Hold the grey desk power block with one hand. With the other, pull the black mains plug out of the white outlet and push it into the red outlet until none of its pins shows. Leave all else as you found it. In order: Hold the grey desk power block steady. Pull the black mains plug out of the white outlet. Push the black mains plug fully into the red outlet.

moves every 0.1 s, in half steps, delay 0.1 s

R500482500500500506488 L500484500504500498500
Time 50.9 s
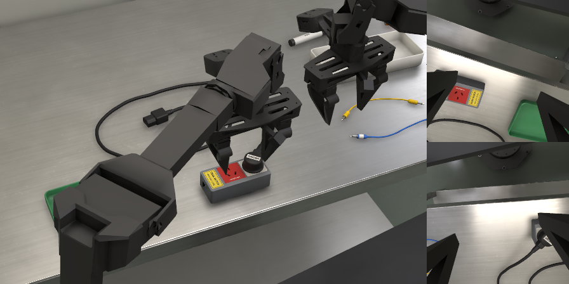C543 R560686470502600500414502450066 L517689443499600498413498451066

R493488505499508504500 L498494509503492494500
R482496513497522506500 L492510520498478490500
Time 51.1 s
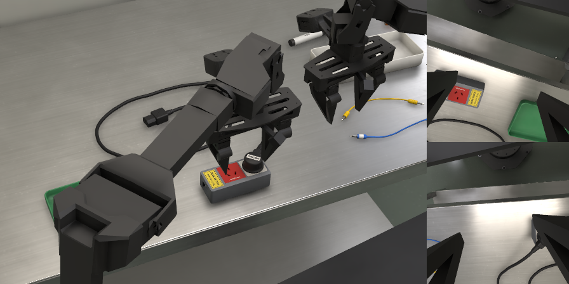C543 R559686470502600500413502451054 L518689443500600498414499450066

R468508523495542506500 L485524540494460480500
R458518534493560507500 L477538558490442472500
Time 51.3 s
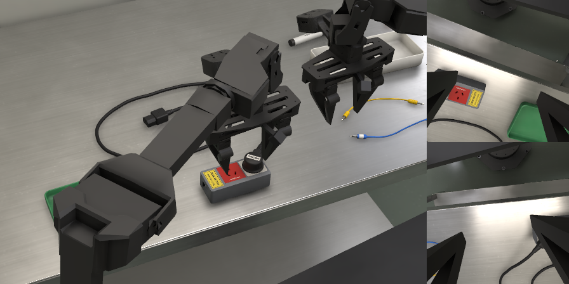C543 R557688471502600498408501461054 L517691446505600496420502440066

R451524542492572509500 L473542570490430466500
R448526542491576510500 L475542575492424465500
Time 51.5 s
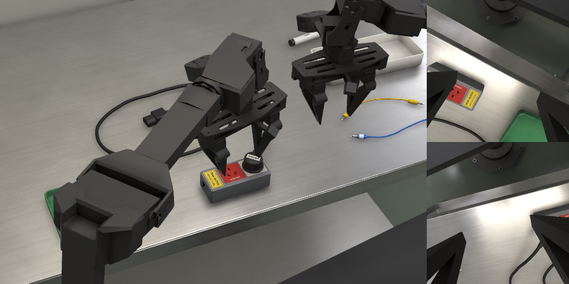C543 R555690473501600497403500476054 L515694450512599495430505429066

R445528539491578510500 L479542573491424462500
R445528536491578510500 L482544573491424462500
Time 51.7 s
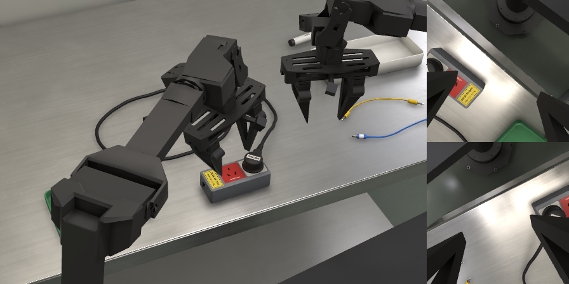C543 R551694476499600494400499497054 L513698456522597496447508416066

R445530533489578509500 L485546573491424462500
R446530532489578509500 L485548573491424462500
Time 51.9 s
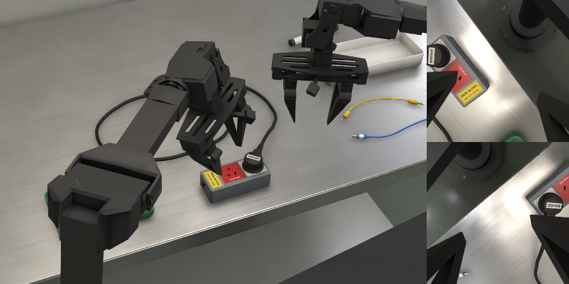C543 R547698478497600492402498519054 L512703461532595499466510406066

R446532529491578510500 L489550571491424462500
R446532526491578510500 L492552571493424461500
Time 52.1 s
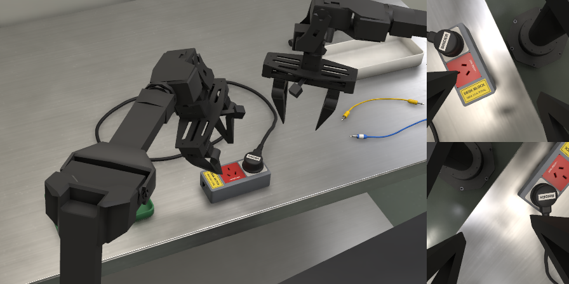C543 R543702481494599491409499540054 L511707467541591503487509401066

R447532522491576510500 L496552567493424463500
R448530518492570509500 L497550562494430465500
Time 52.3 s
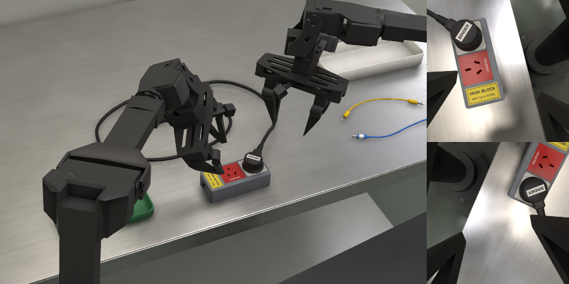C543 R539706482491599490419499559054 L511712472549587511509507401066

R459526512493560507500 L499542551495440470500
R470524503495546506500 L500534541496452475500
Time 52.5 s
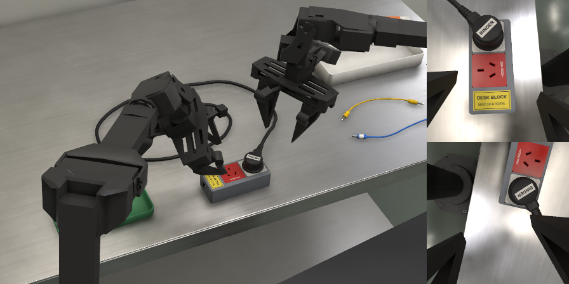C543 R536710483489599490432500573054 L511717476553583518527503404066

R482514499496532504500 L501520528496466483500
R491508498
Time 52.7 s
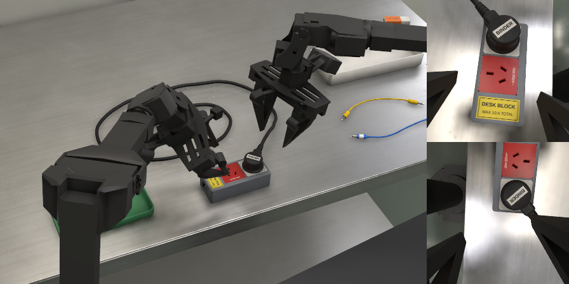C543 R535712483487599490440500580054 L511720478555580522537500407066

L499496510501488496500
L499490507503494497500
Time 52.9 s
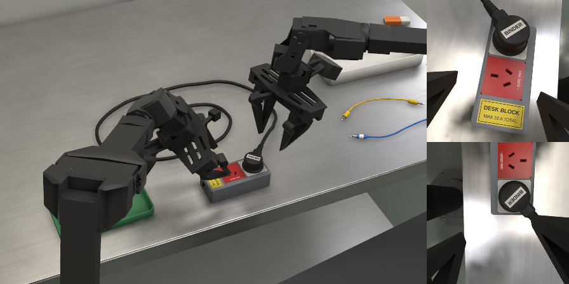C543 R534713483487599490442501581054 L511721479556580523540499408066

hold
L509490502501498496500
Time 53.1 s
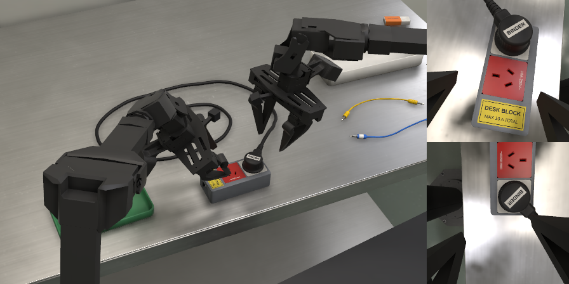C543 R534713483487599490442501582054 L511721479556580524541499409066

L521498501501498493500
L535510500500496489500
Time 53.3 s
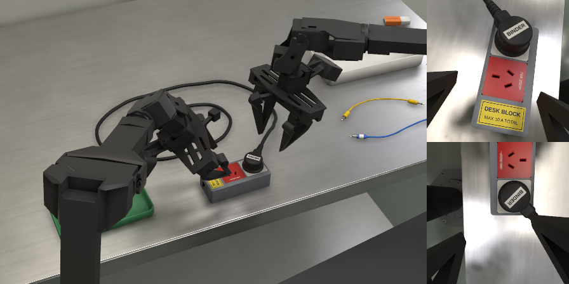C543 R534713483487599490442501582054 L511721479556579524541498409066

L545526501498496485500
R497488497 L545540504498496485500
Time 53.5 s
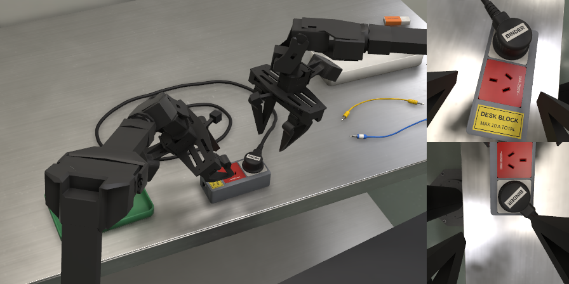C543 R534713483487599490442501582054 L514723479559577524542496410066

L538550506
L527548509
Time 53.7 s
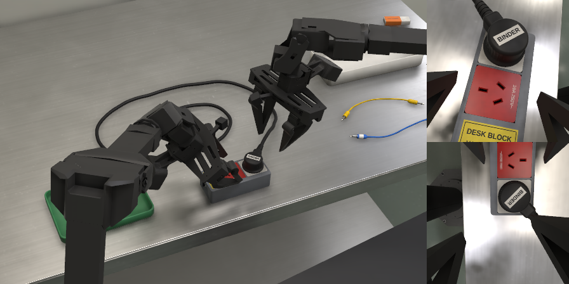C543 R534713483487599490442501582054 L517729480561575524543493410066

L520536508
L514520505
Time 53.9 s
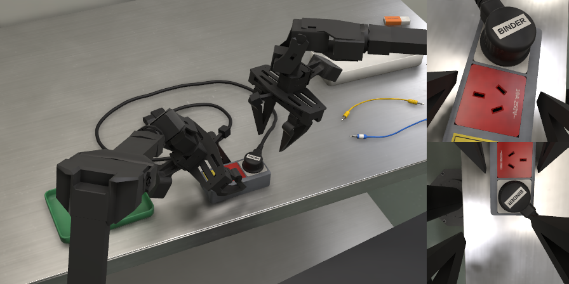C543 R534713483487599490442501582054 L518732480561575524544493410066

hold
hold
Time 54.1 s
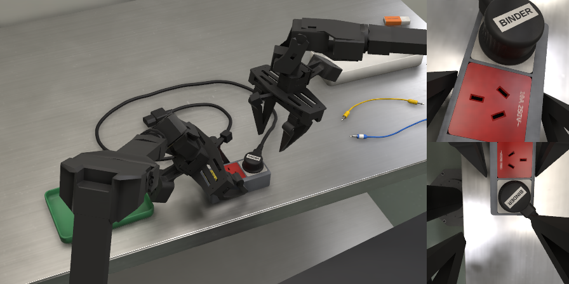C543 R534713483487599490442501582054 L519734480561575524544493410066

hold
L507490501503500500460
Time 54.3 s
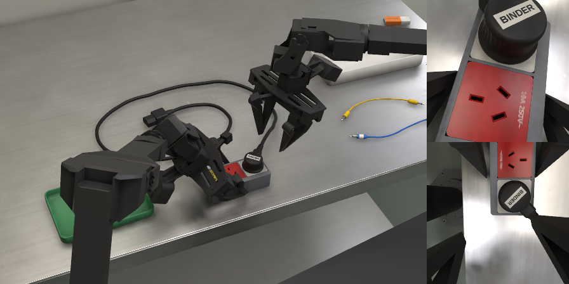C543 R534713483487599490442501582054 L519734480561575524544493410066

L507490501503500500460
L507490501503500500460
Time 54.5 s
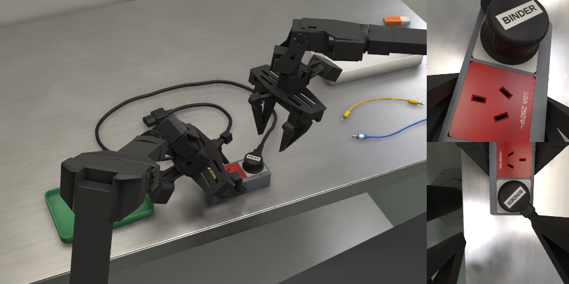C543 R534713483487599490442501582054 L519734480561575524544493410055

L507490501503500500490
L507490501503500500490
L507490501503500500490
hold
L513480507504506498500
L522466512507512498500
L536460517507522498500
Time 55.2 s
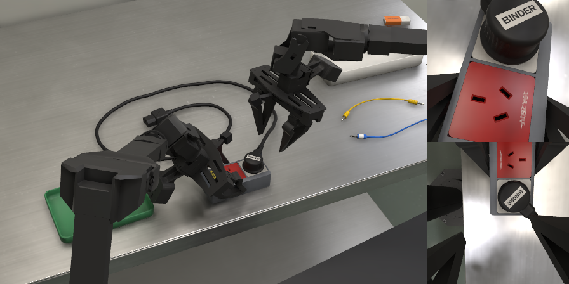C543 R534713483487599490442501582054 L519734480562575523543493410055

L552462521510532498500
L554474518507534498500
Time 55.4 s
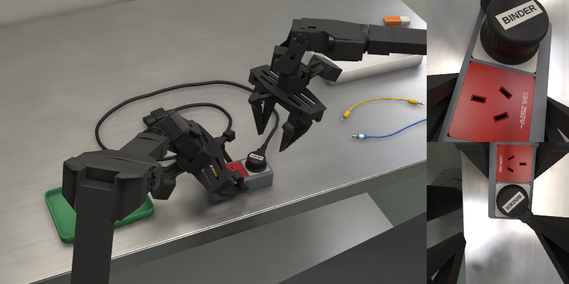C543 R534713483487599490442501582054 L523733482564575518534494406055

L546492512506530500500
L532496510506520500500
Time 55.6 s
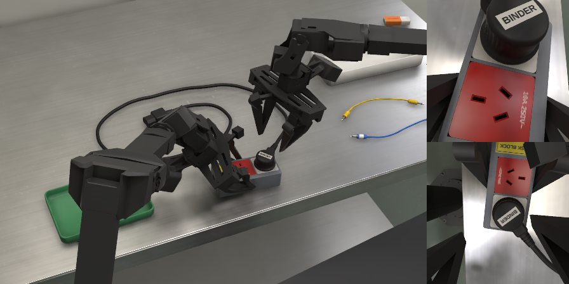C543 R534713483487599490442501582054 L525734482564575513528493404055

L519490509506512500500
hold
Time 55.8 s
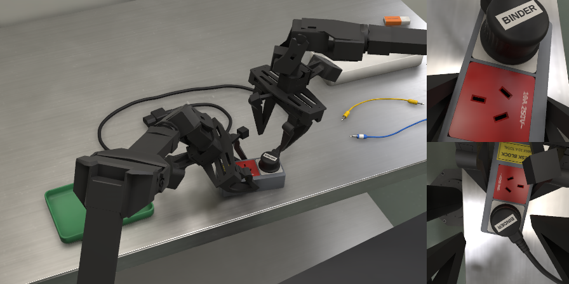C543 R534713483487599490442501582054 L526734482565575512525494403055

hold
hold
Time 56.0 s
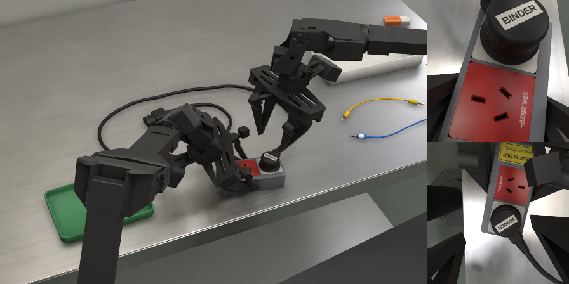C543 R534713483487599490442501582054 L526734482565575511524494403055

R499482507502504507500
R499486516503506508500
R502512521502510507500
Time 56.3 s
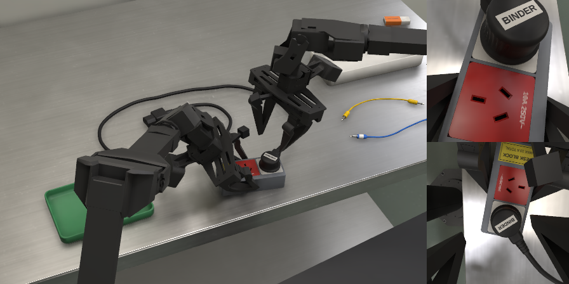C543 R534714483487599490442501582054 L526734482565575511524494403055

R501534523502510504500
R501536520
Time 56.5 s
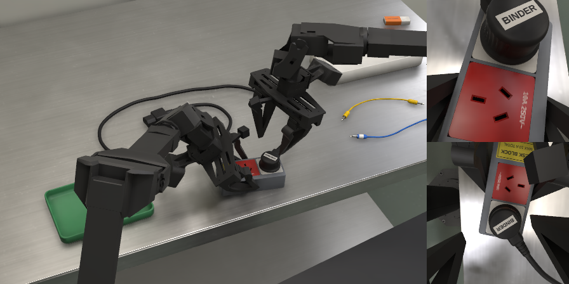C543 R535719484487599491444500583054 L526734482565575511524494403055

R498526514
R498514509
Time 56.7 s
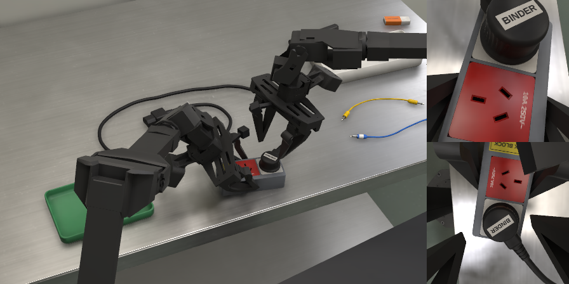C543 R535722485486599491445500584054 L526734482565575511524494403055

R497502506
hold
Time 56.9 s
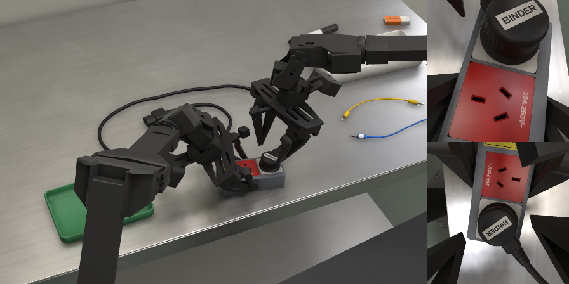C543 R535723485486599491446500584054 L526734482565575511524494403055

hold
R497494506
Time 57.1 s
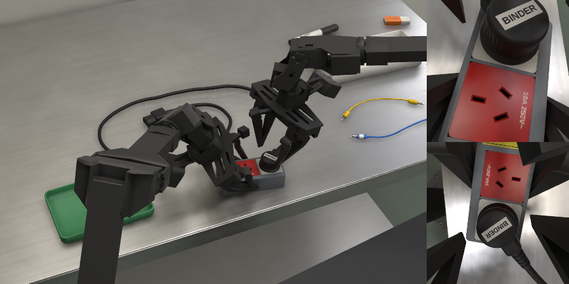C543 R535724485486599491446500584054 L526734482565575511524494403055

R499500504
R497510500
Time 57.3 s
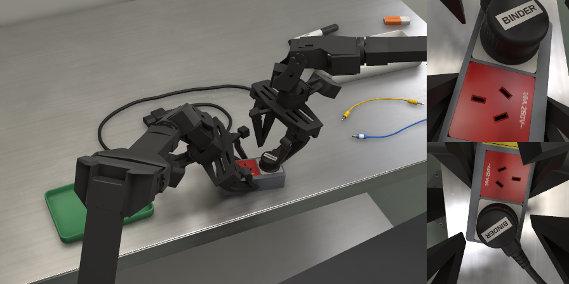C543 R535724485486599491446500584054 L526734482565575511524494403055

R497516497
R497514494
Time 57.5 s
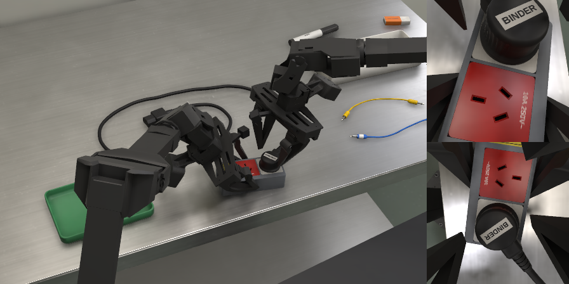C543 R535727485486599492446500584054 L526734482565575511524494403055

R497508494
R495500493
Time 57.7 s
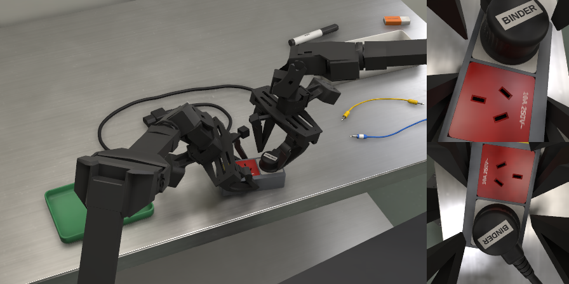C543 R535728485486599492446500584054 L526734482565575511524494403055

R494496495
hold
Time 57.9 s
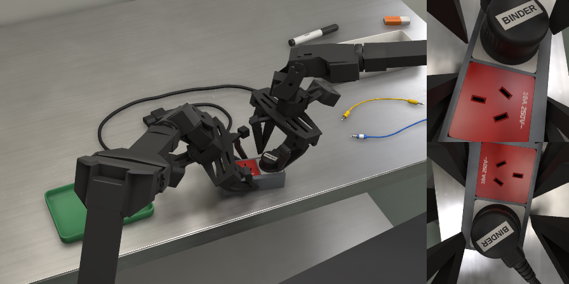C543 R535729485486599492446500584054 L526734482565575511524494403055

hold
R495488493500500503460 L506500500501502501500
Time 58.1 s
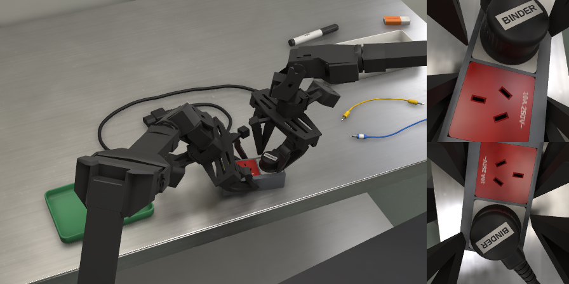C543 R535729485486599492446500584054 L526734482565575511524494403055

R494486495500500503460 L500514497499500504500
R494486495500500503460 L494538489495500506500
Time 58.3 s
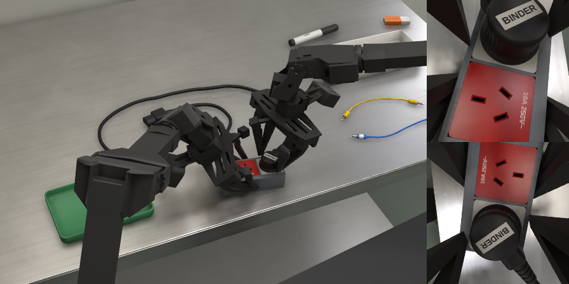C543 R535729485486599492446500584033 L526734483565575511524494403055

R493482496499500504490 L491560481489502509500
R484450499502500513490 L486578474486502512500
R475414501502500521490 L483592468483502512500
R470392503502500527500 L482594467
R468374503503500530500 L482594467482504513500
R465360503503500532500
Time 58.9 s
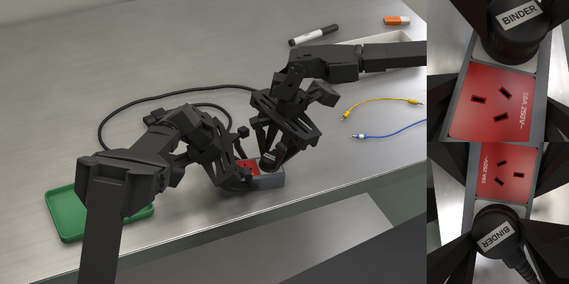C543 R535729485487599492446500584033 L526734483565575512524494403055

R465348503
R465342503
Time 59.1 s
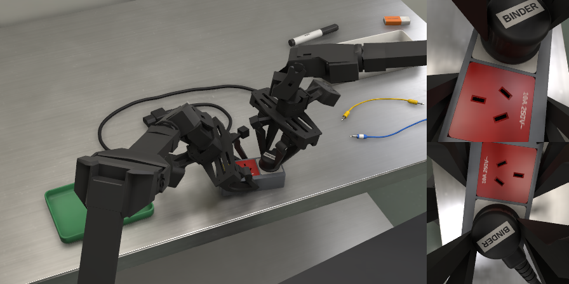C543 R535728485487599492446500584033 L526734483565575512524494403055

R465340503
hold
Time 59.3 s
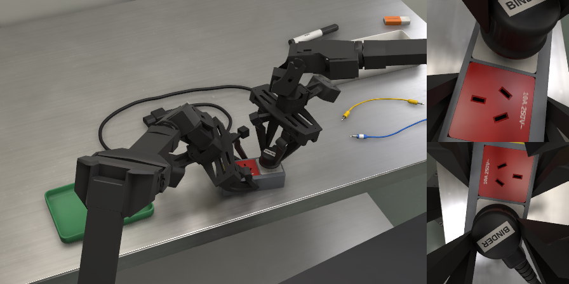C543 R535724485487599491446500584033 L526734483565575512524494403055

R468368503504502534500
R486424501
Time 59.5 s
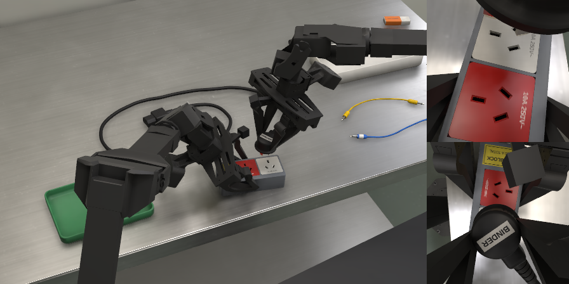C543 R532714485478597492446494584033 L526734483565575512524494403055

hold
R493452499502502510500 L483588468483504512500
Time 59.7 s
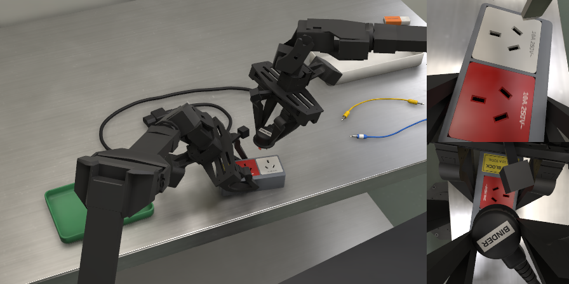C543 R531714486477597492446494584033 L526734483565575512524494403055

R491466495500500503500 L488560481489502509500
R490480491500500497500 L495528493496502504500
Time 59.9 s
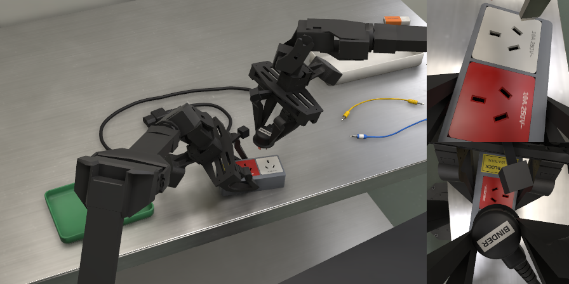C543 R532713486478597493447494584033 L526734483565575512524494403055

R487488488500498494500 L500498503501500501500
R491496486501498493500 L505474510507500498500
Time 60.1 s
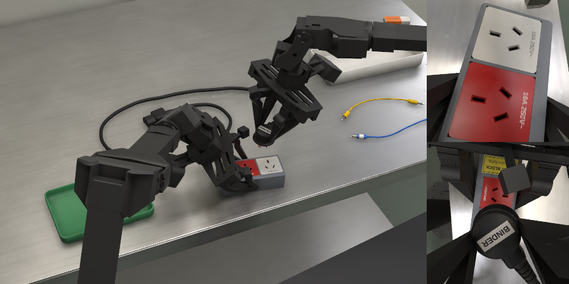C543 R531714485481598492446496584033 L526734483565575512524494403055

R490486488 L506470511
L506468511
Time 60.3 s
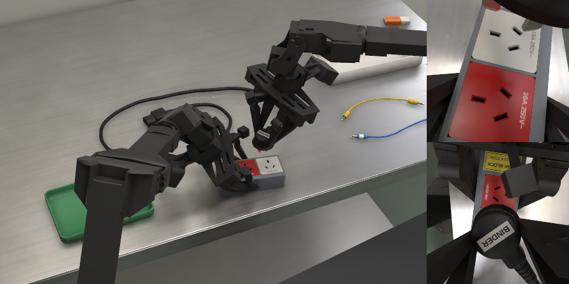C543 R531715485483598492446497584033 L526734483565575512524494403055

hold
hold
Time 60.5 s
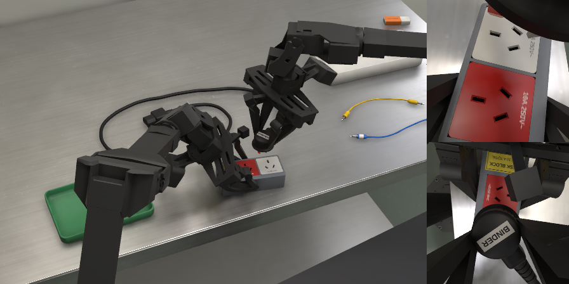C543 R531715485484598492445497584033 L526734483565575511524494403055

L500462508508500497511
L495458506
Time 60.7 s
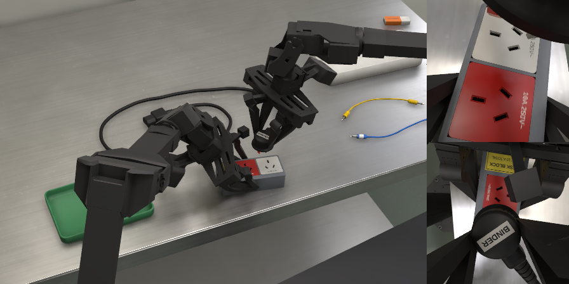C543 R531715485484598492445497584033 L526734483565575511524494403061

R487480493 L480456504
R480484492 L465456500
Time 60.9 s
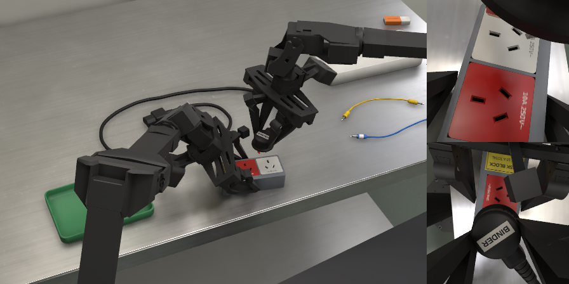C543 R531715485484598492446497584033 L525734482565575511524494403066

R471488490 L450456501
R466492487500500506500 L445458501
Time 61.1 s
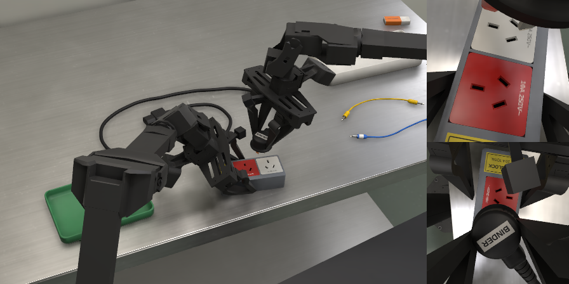C543 R530716484484598493446497584033 L522734481565575511523494403066

R463496485 L453460500
R464500486 L466460501510498495500
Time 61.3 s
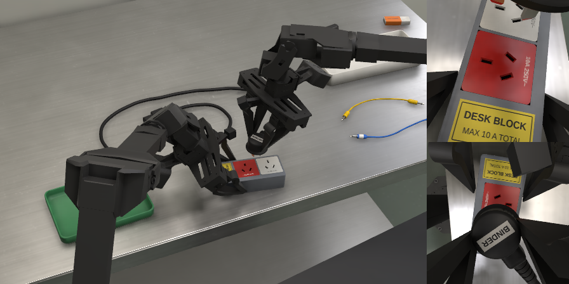C543 R527717484484598492446498584033 L518733481565575511524494403066

R470498488
R477496490
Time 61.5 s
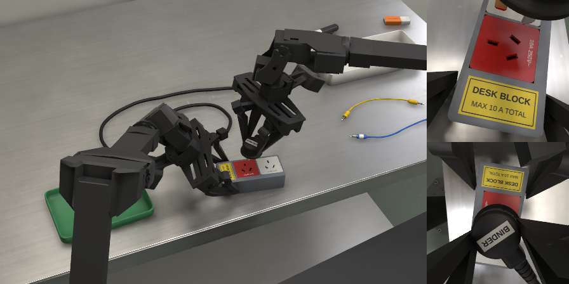C543 R525720483484598492446498584033 L516733480566575512524494403066

R484488494
hold
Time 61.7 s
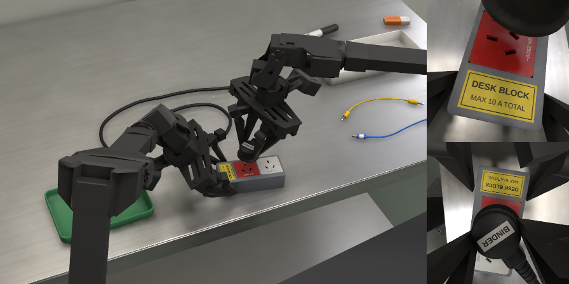C543 R525721483484598492446498584033 L516733480566574512524494403066

hold
hold
R488478495 L498462509507500498460
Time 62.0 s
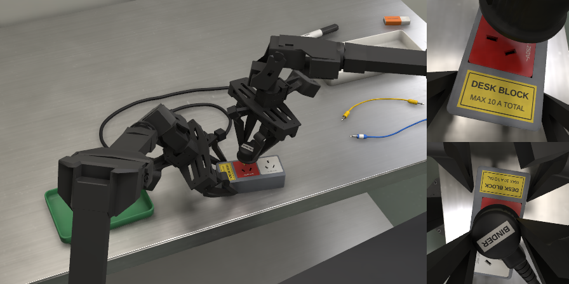C543 R524721483484598492446498584033 L516733480566574512524494403066

R487482493 L498462509507500498460
R490478493 L498462509507500498460
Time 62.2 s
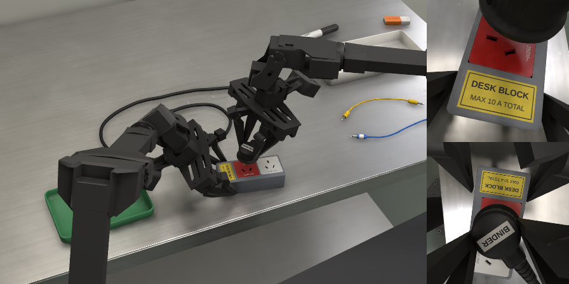C543 R524721483484598492446498584033 L516733480566574512524494403054

R494474492 L499462510507498498490
L499462510507498498490
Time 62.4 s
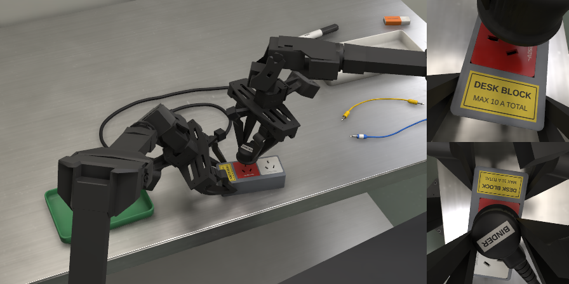C543 R524721483484598492446498584033 L516733480566574511524494403055

L499462510510498498490
R497470494
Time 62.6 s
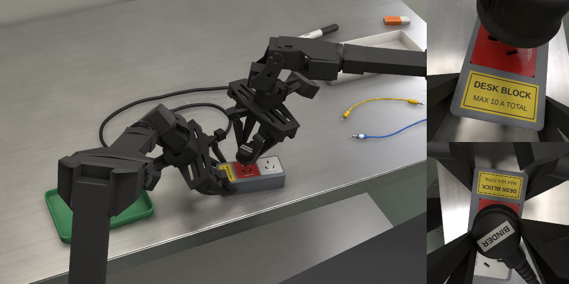C543 R524722483484598492446498584033 L516733480566574511524494403055

hold
R497468494
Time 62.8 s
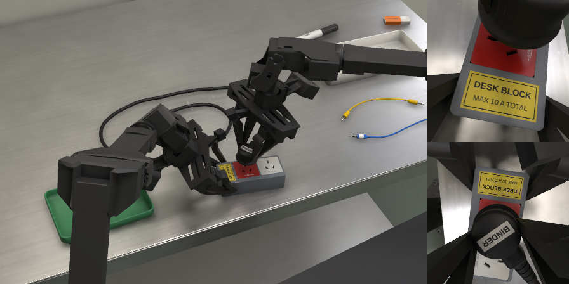C543 R524722483484598492446498584033 L516733480566574512524494403055

hold
L499462510507500498500
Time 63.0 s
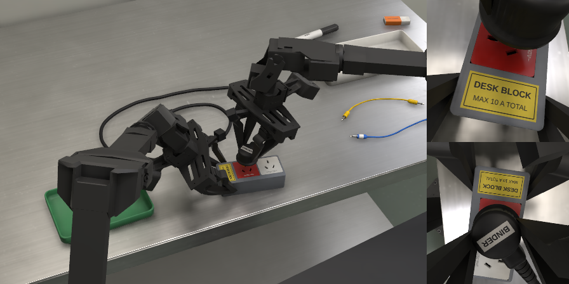C543 R524722483485599492446498584033 L516733480566574512524494403055

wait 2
R494474495
R494482495
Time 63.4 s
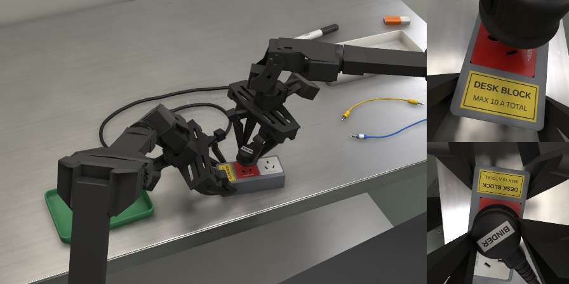C543 R524722483485598492446498584033 L516733480566574511524494403055

R494486495
R494488495
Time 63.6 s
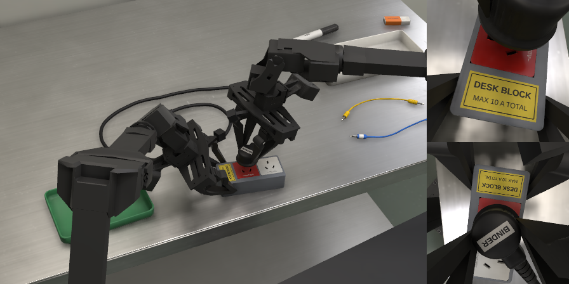C543 R524723483484598492446498584033 L516733480566574511524494403055

R494488495
R496494496500500506500
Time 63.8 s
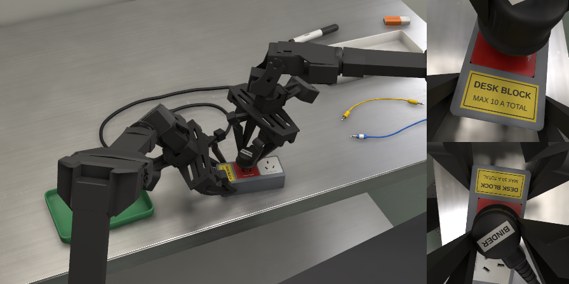C543 R524725482484598492446498584033 L516733480566575511524494403055

R503518500499498499500
R511548500498496490500
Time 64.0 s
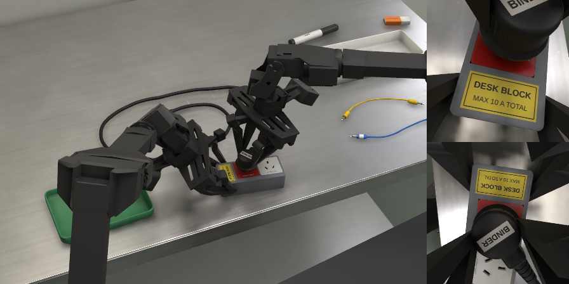C543 R524725482484598492446498584033 L516733480566575511524494403055

R520576499496496483500
R528598499496496478500
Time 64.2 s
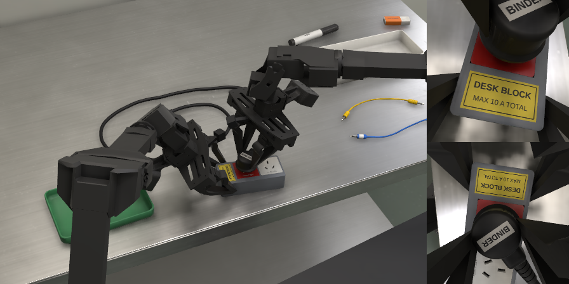C543 R524727482484598492445498584033 L516733480566575511524494403055

R534606499498498473500
R540616498497498470500
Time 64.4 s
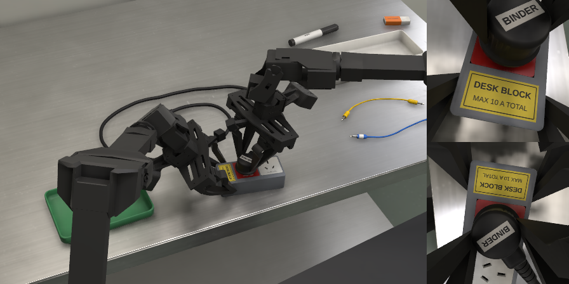C543 R524729482485598491445499583033 L516733480566575511524494403055

R540610498
R540610498
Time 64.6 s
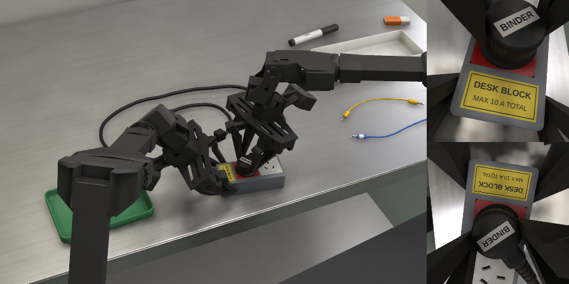C543 R524729482485598491445500583033 L516733480565575511524494403055

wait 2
R531584499499498477500 L499472510
R523560499499500483500 L500480508506500500500
R514532499498500490500 L499490507504500501500
R504504498500500497500 L497498506501500501500
R494472500500500506500 L497500506
R484442499501500514500
R483436501
R483434501
hold
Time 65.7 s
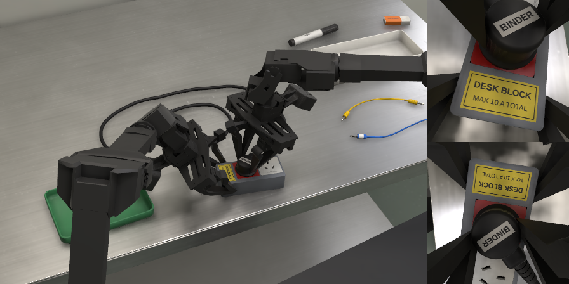C543 R524728483485598491445500583033 L516733480566575511524494403055

L496502504
R482440499499502516522 L496502504501500501511
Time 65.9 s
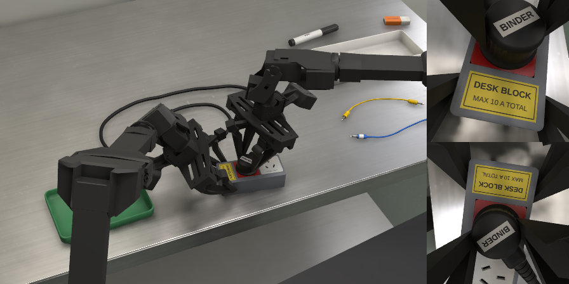C543 R524728483486599491445500583033 L516733480566574512524494403055

R486450498499500513500 L499488510504500501500
R492466500500500508500 L503468514507500498500
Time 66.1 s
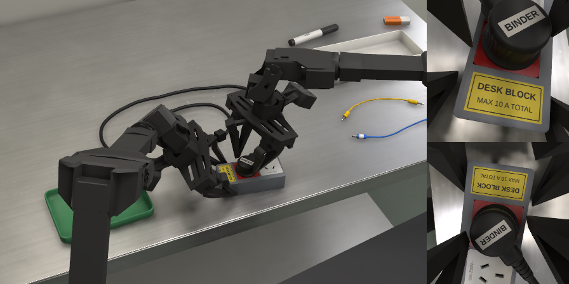C543 R524728482484598490445500583055 L516735480565575511524494403066

R496470502500500506500 L506458517
R496466502 L505454518
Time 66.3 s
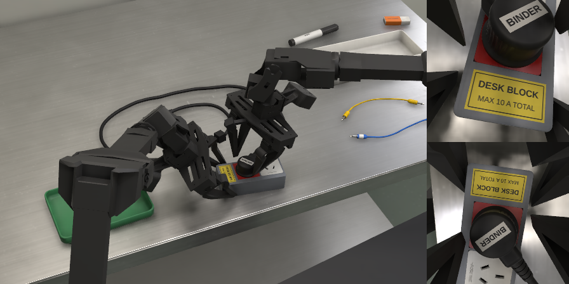C543 R524728482484598490445500583055 L516734480565575511524494403066

R496444502502500507500 L501436517511498497500
R494416503503502511500 L495414517
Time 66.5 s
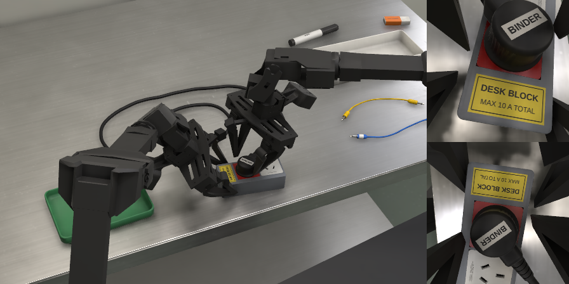C543 R524727482485598490445500583055 L516733481565575511524493403066

R497390506 L484388515513498498500
R506370505 L469372510
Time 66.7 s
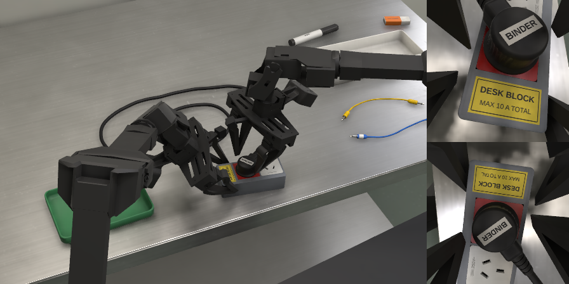C543 R525723483486599491445500583055 L515728480566575511524493403066

R520362505500502511500 L450378501511498500500
R531370504 L440394491508498500500
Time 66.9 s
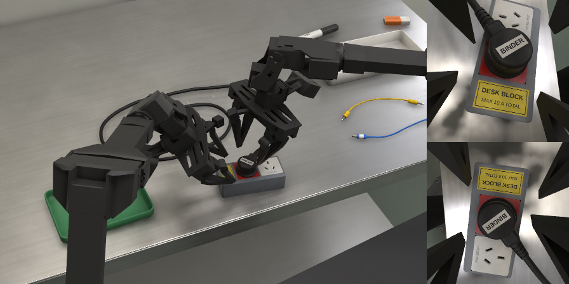C543 R526718482486599491445500583055 L513723480566575511524494403066

R533386503500502508500 L442412490
R528406505500500508500 L452432491
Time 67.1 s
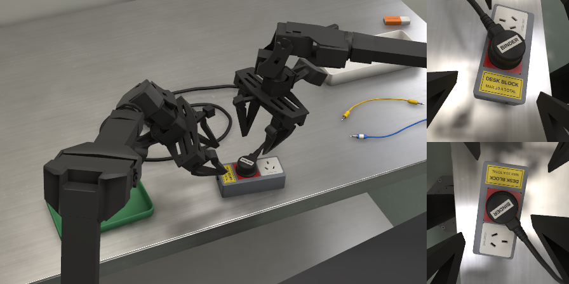C543 R528711482485598491445499583055 L508717479565575512524495403066

R519430503 L469448493506500500500
R510446504
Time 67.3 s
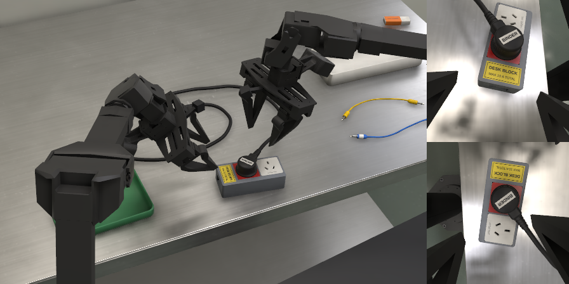C543 R530708482485598491444500583055 L505715478565575512525494403066

hold
hold
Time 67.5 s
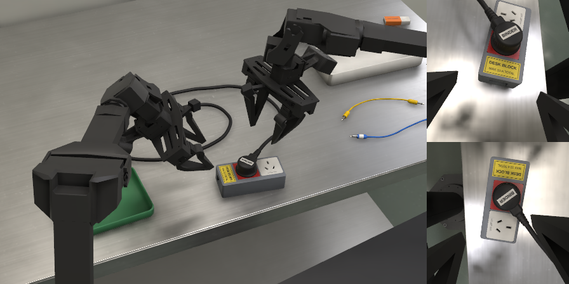C543 R531708482486599491444500583055 L504715478565575511524493403066

hold
hold
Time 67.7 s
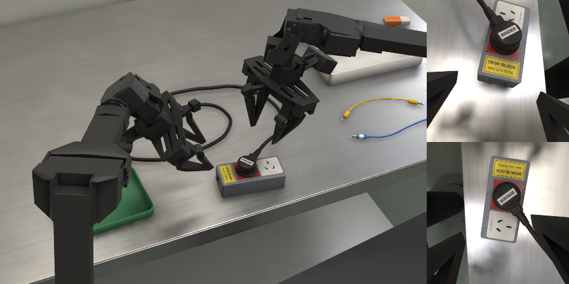C543 R531708482486599491444500583055 L504715478565575511524493403066

hold
hold
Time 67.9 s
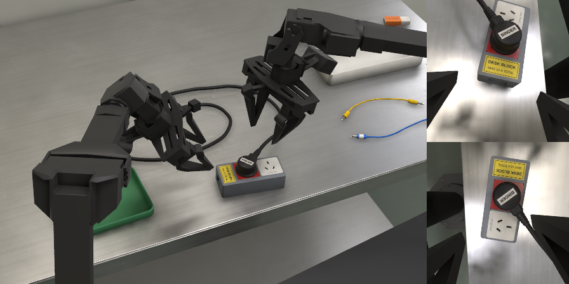C543 R531708482486599491444500583055 L504715478565575511524493403066

hold
hold
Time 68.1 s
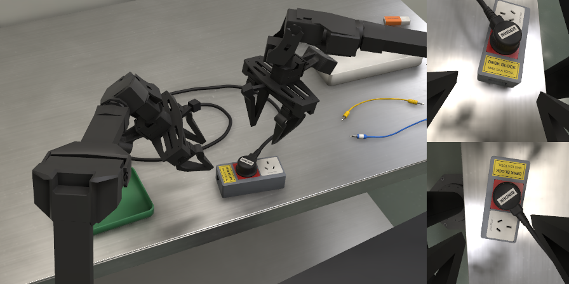C543 R531708482486599491444500583055 L504715478565575511524493403066

hold
hold
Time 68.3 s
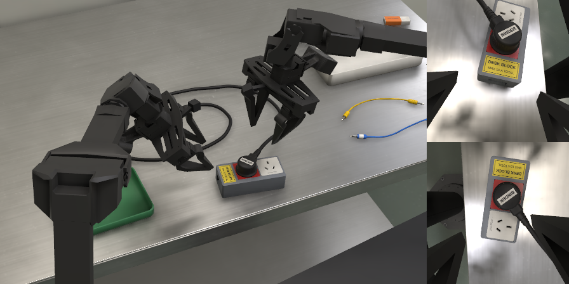C543 R531708482486599491444500583055 L504715478565575511524493403066

done
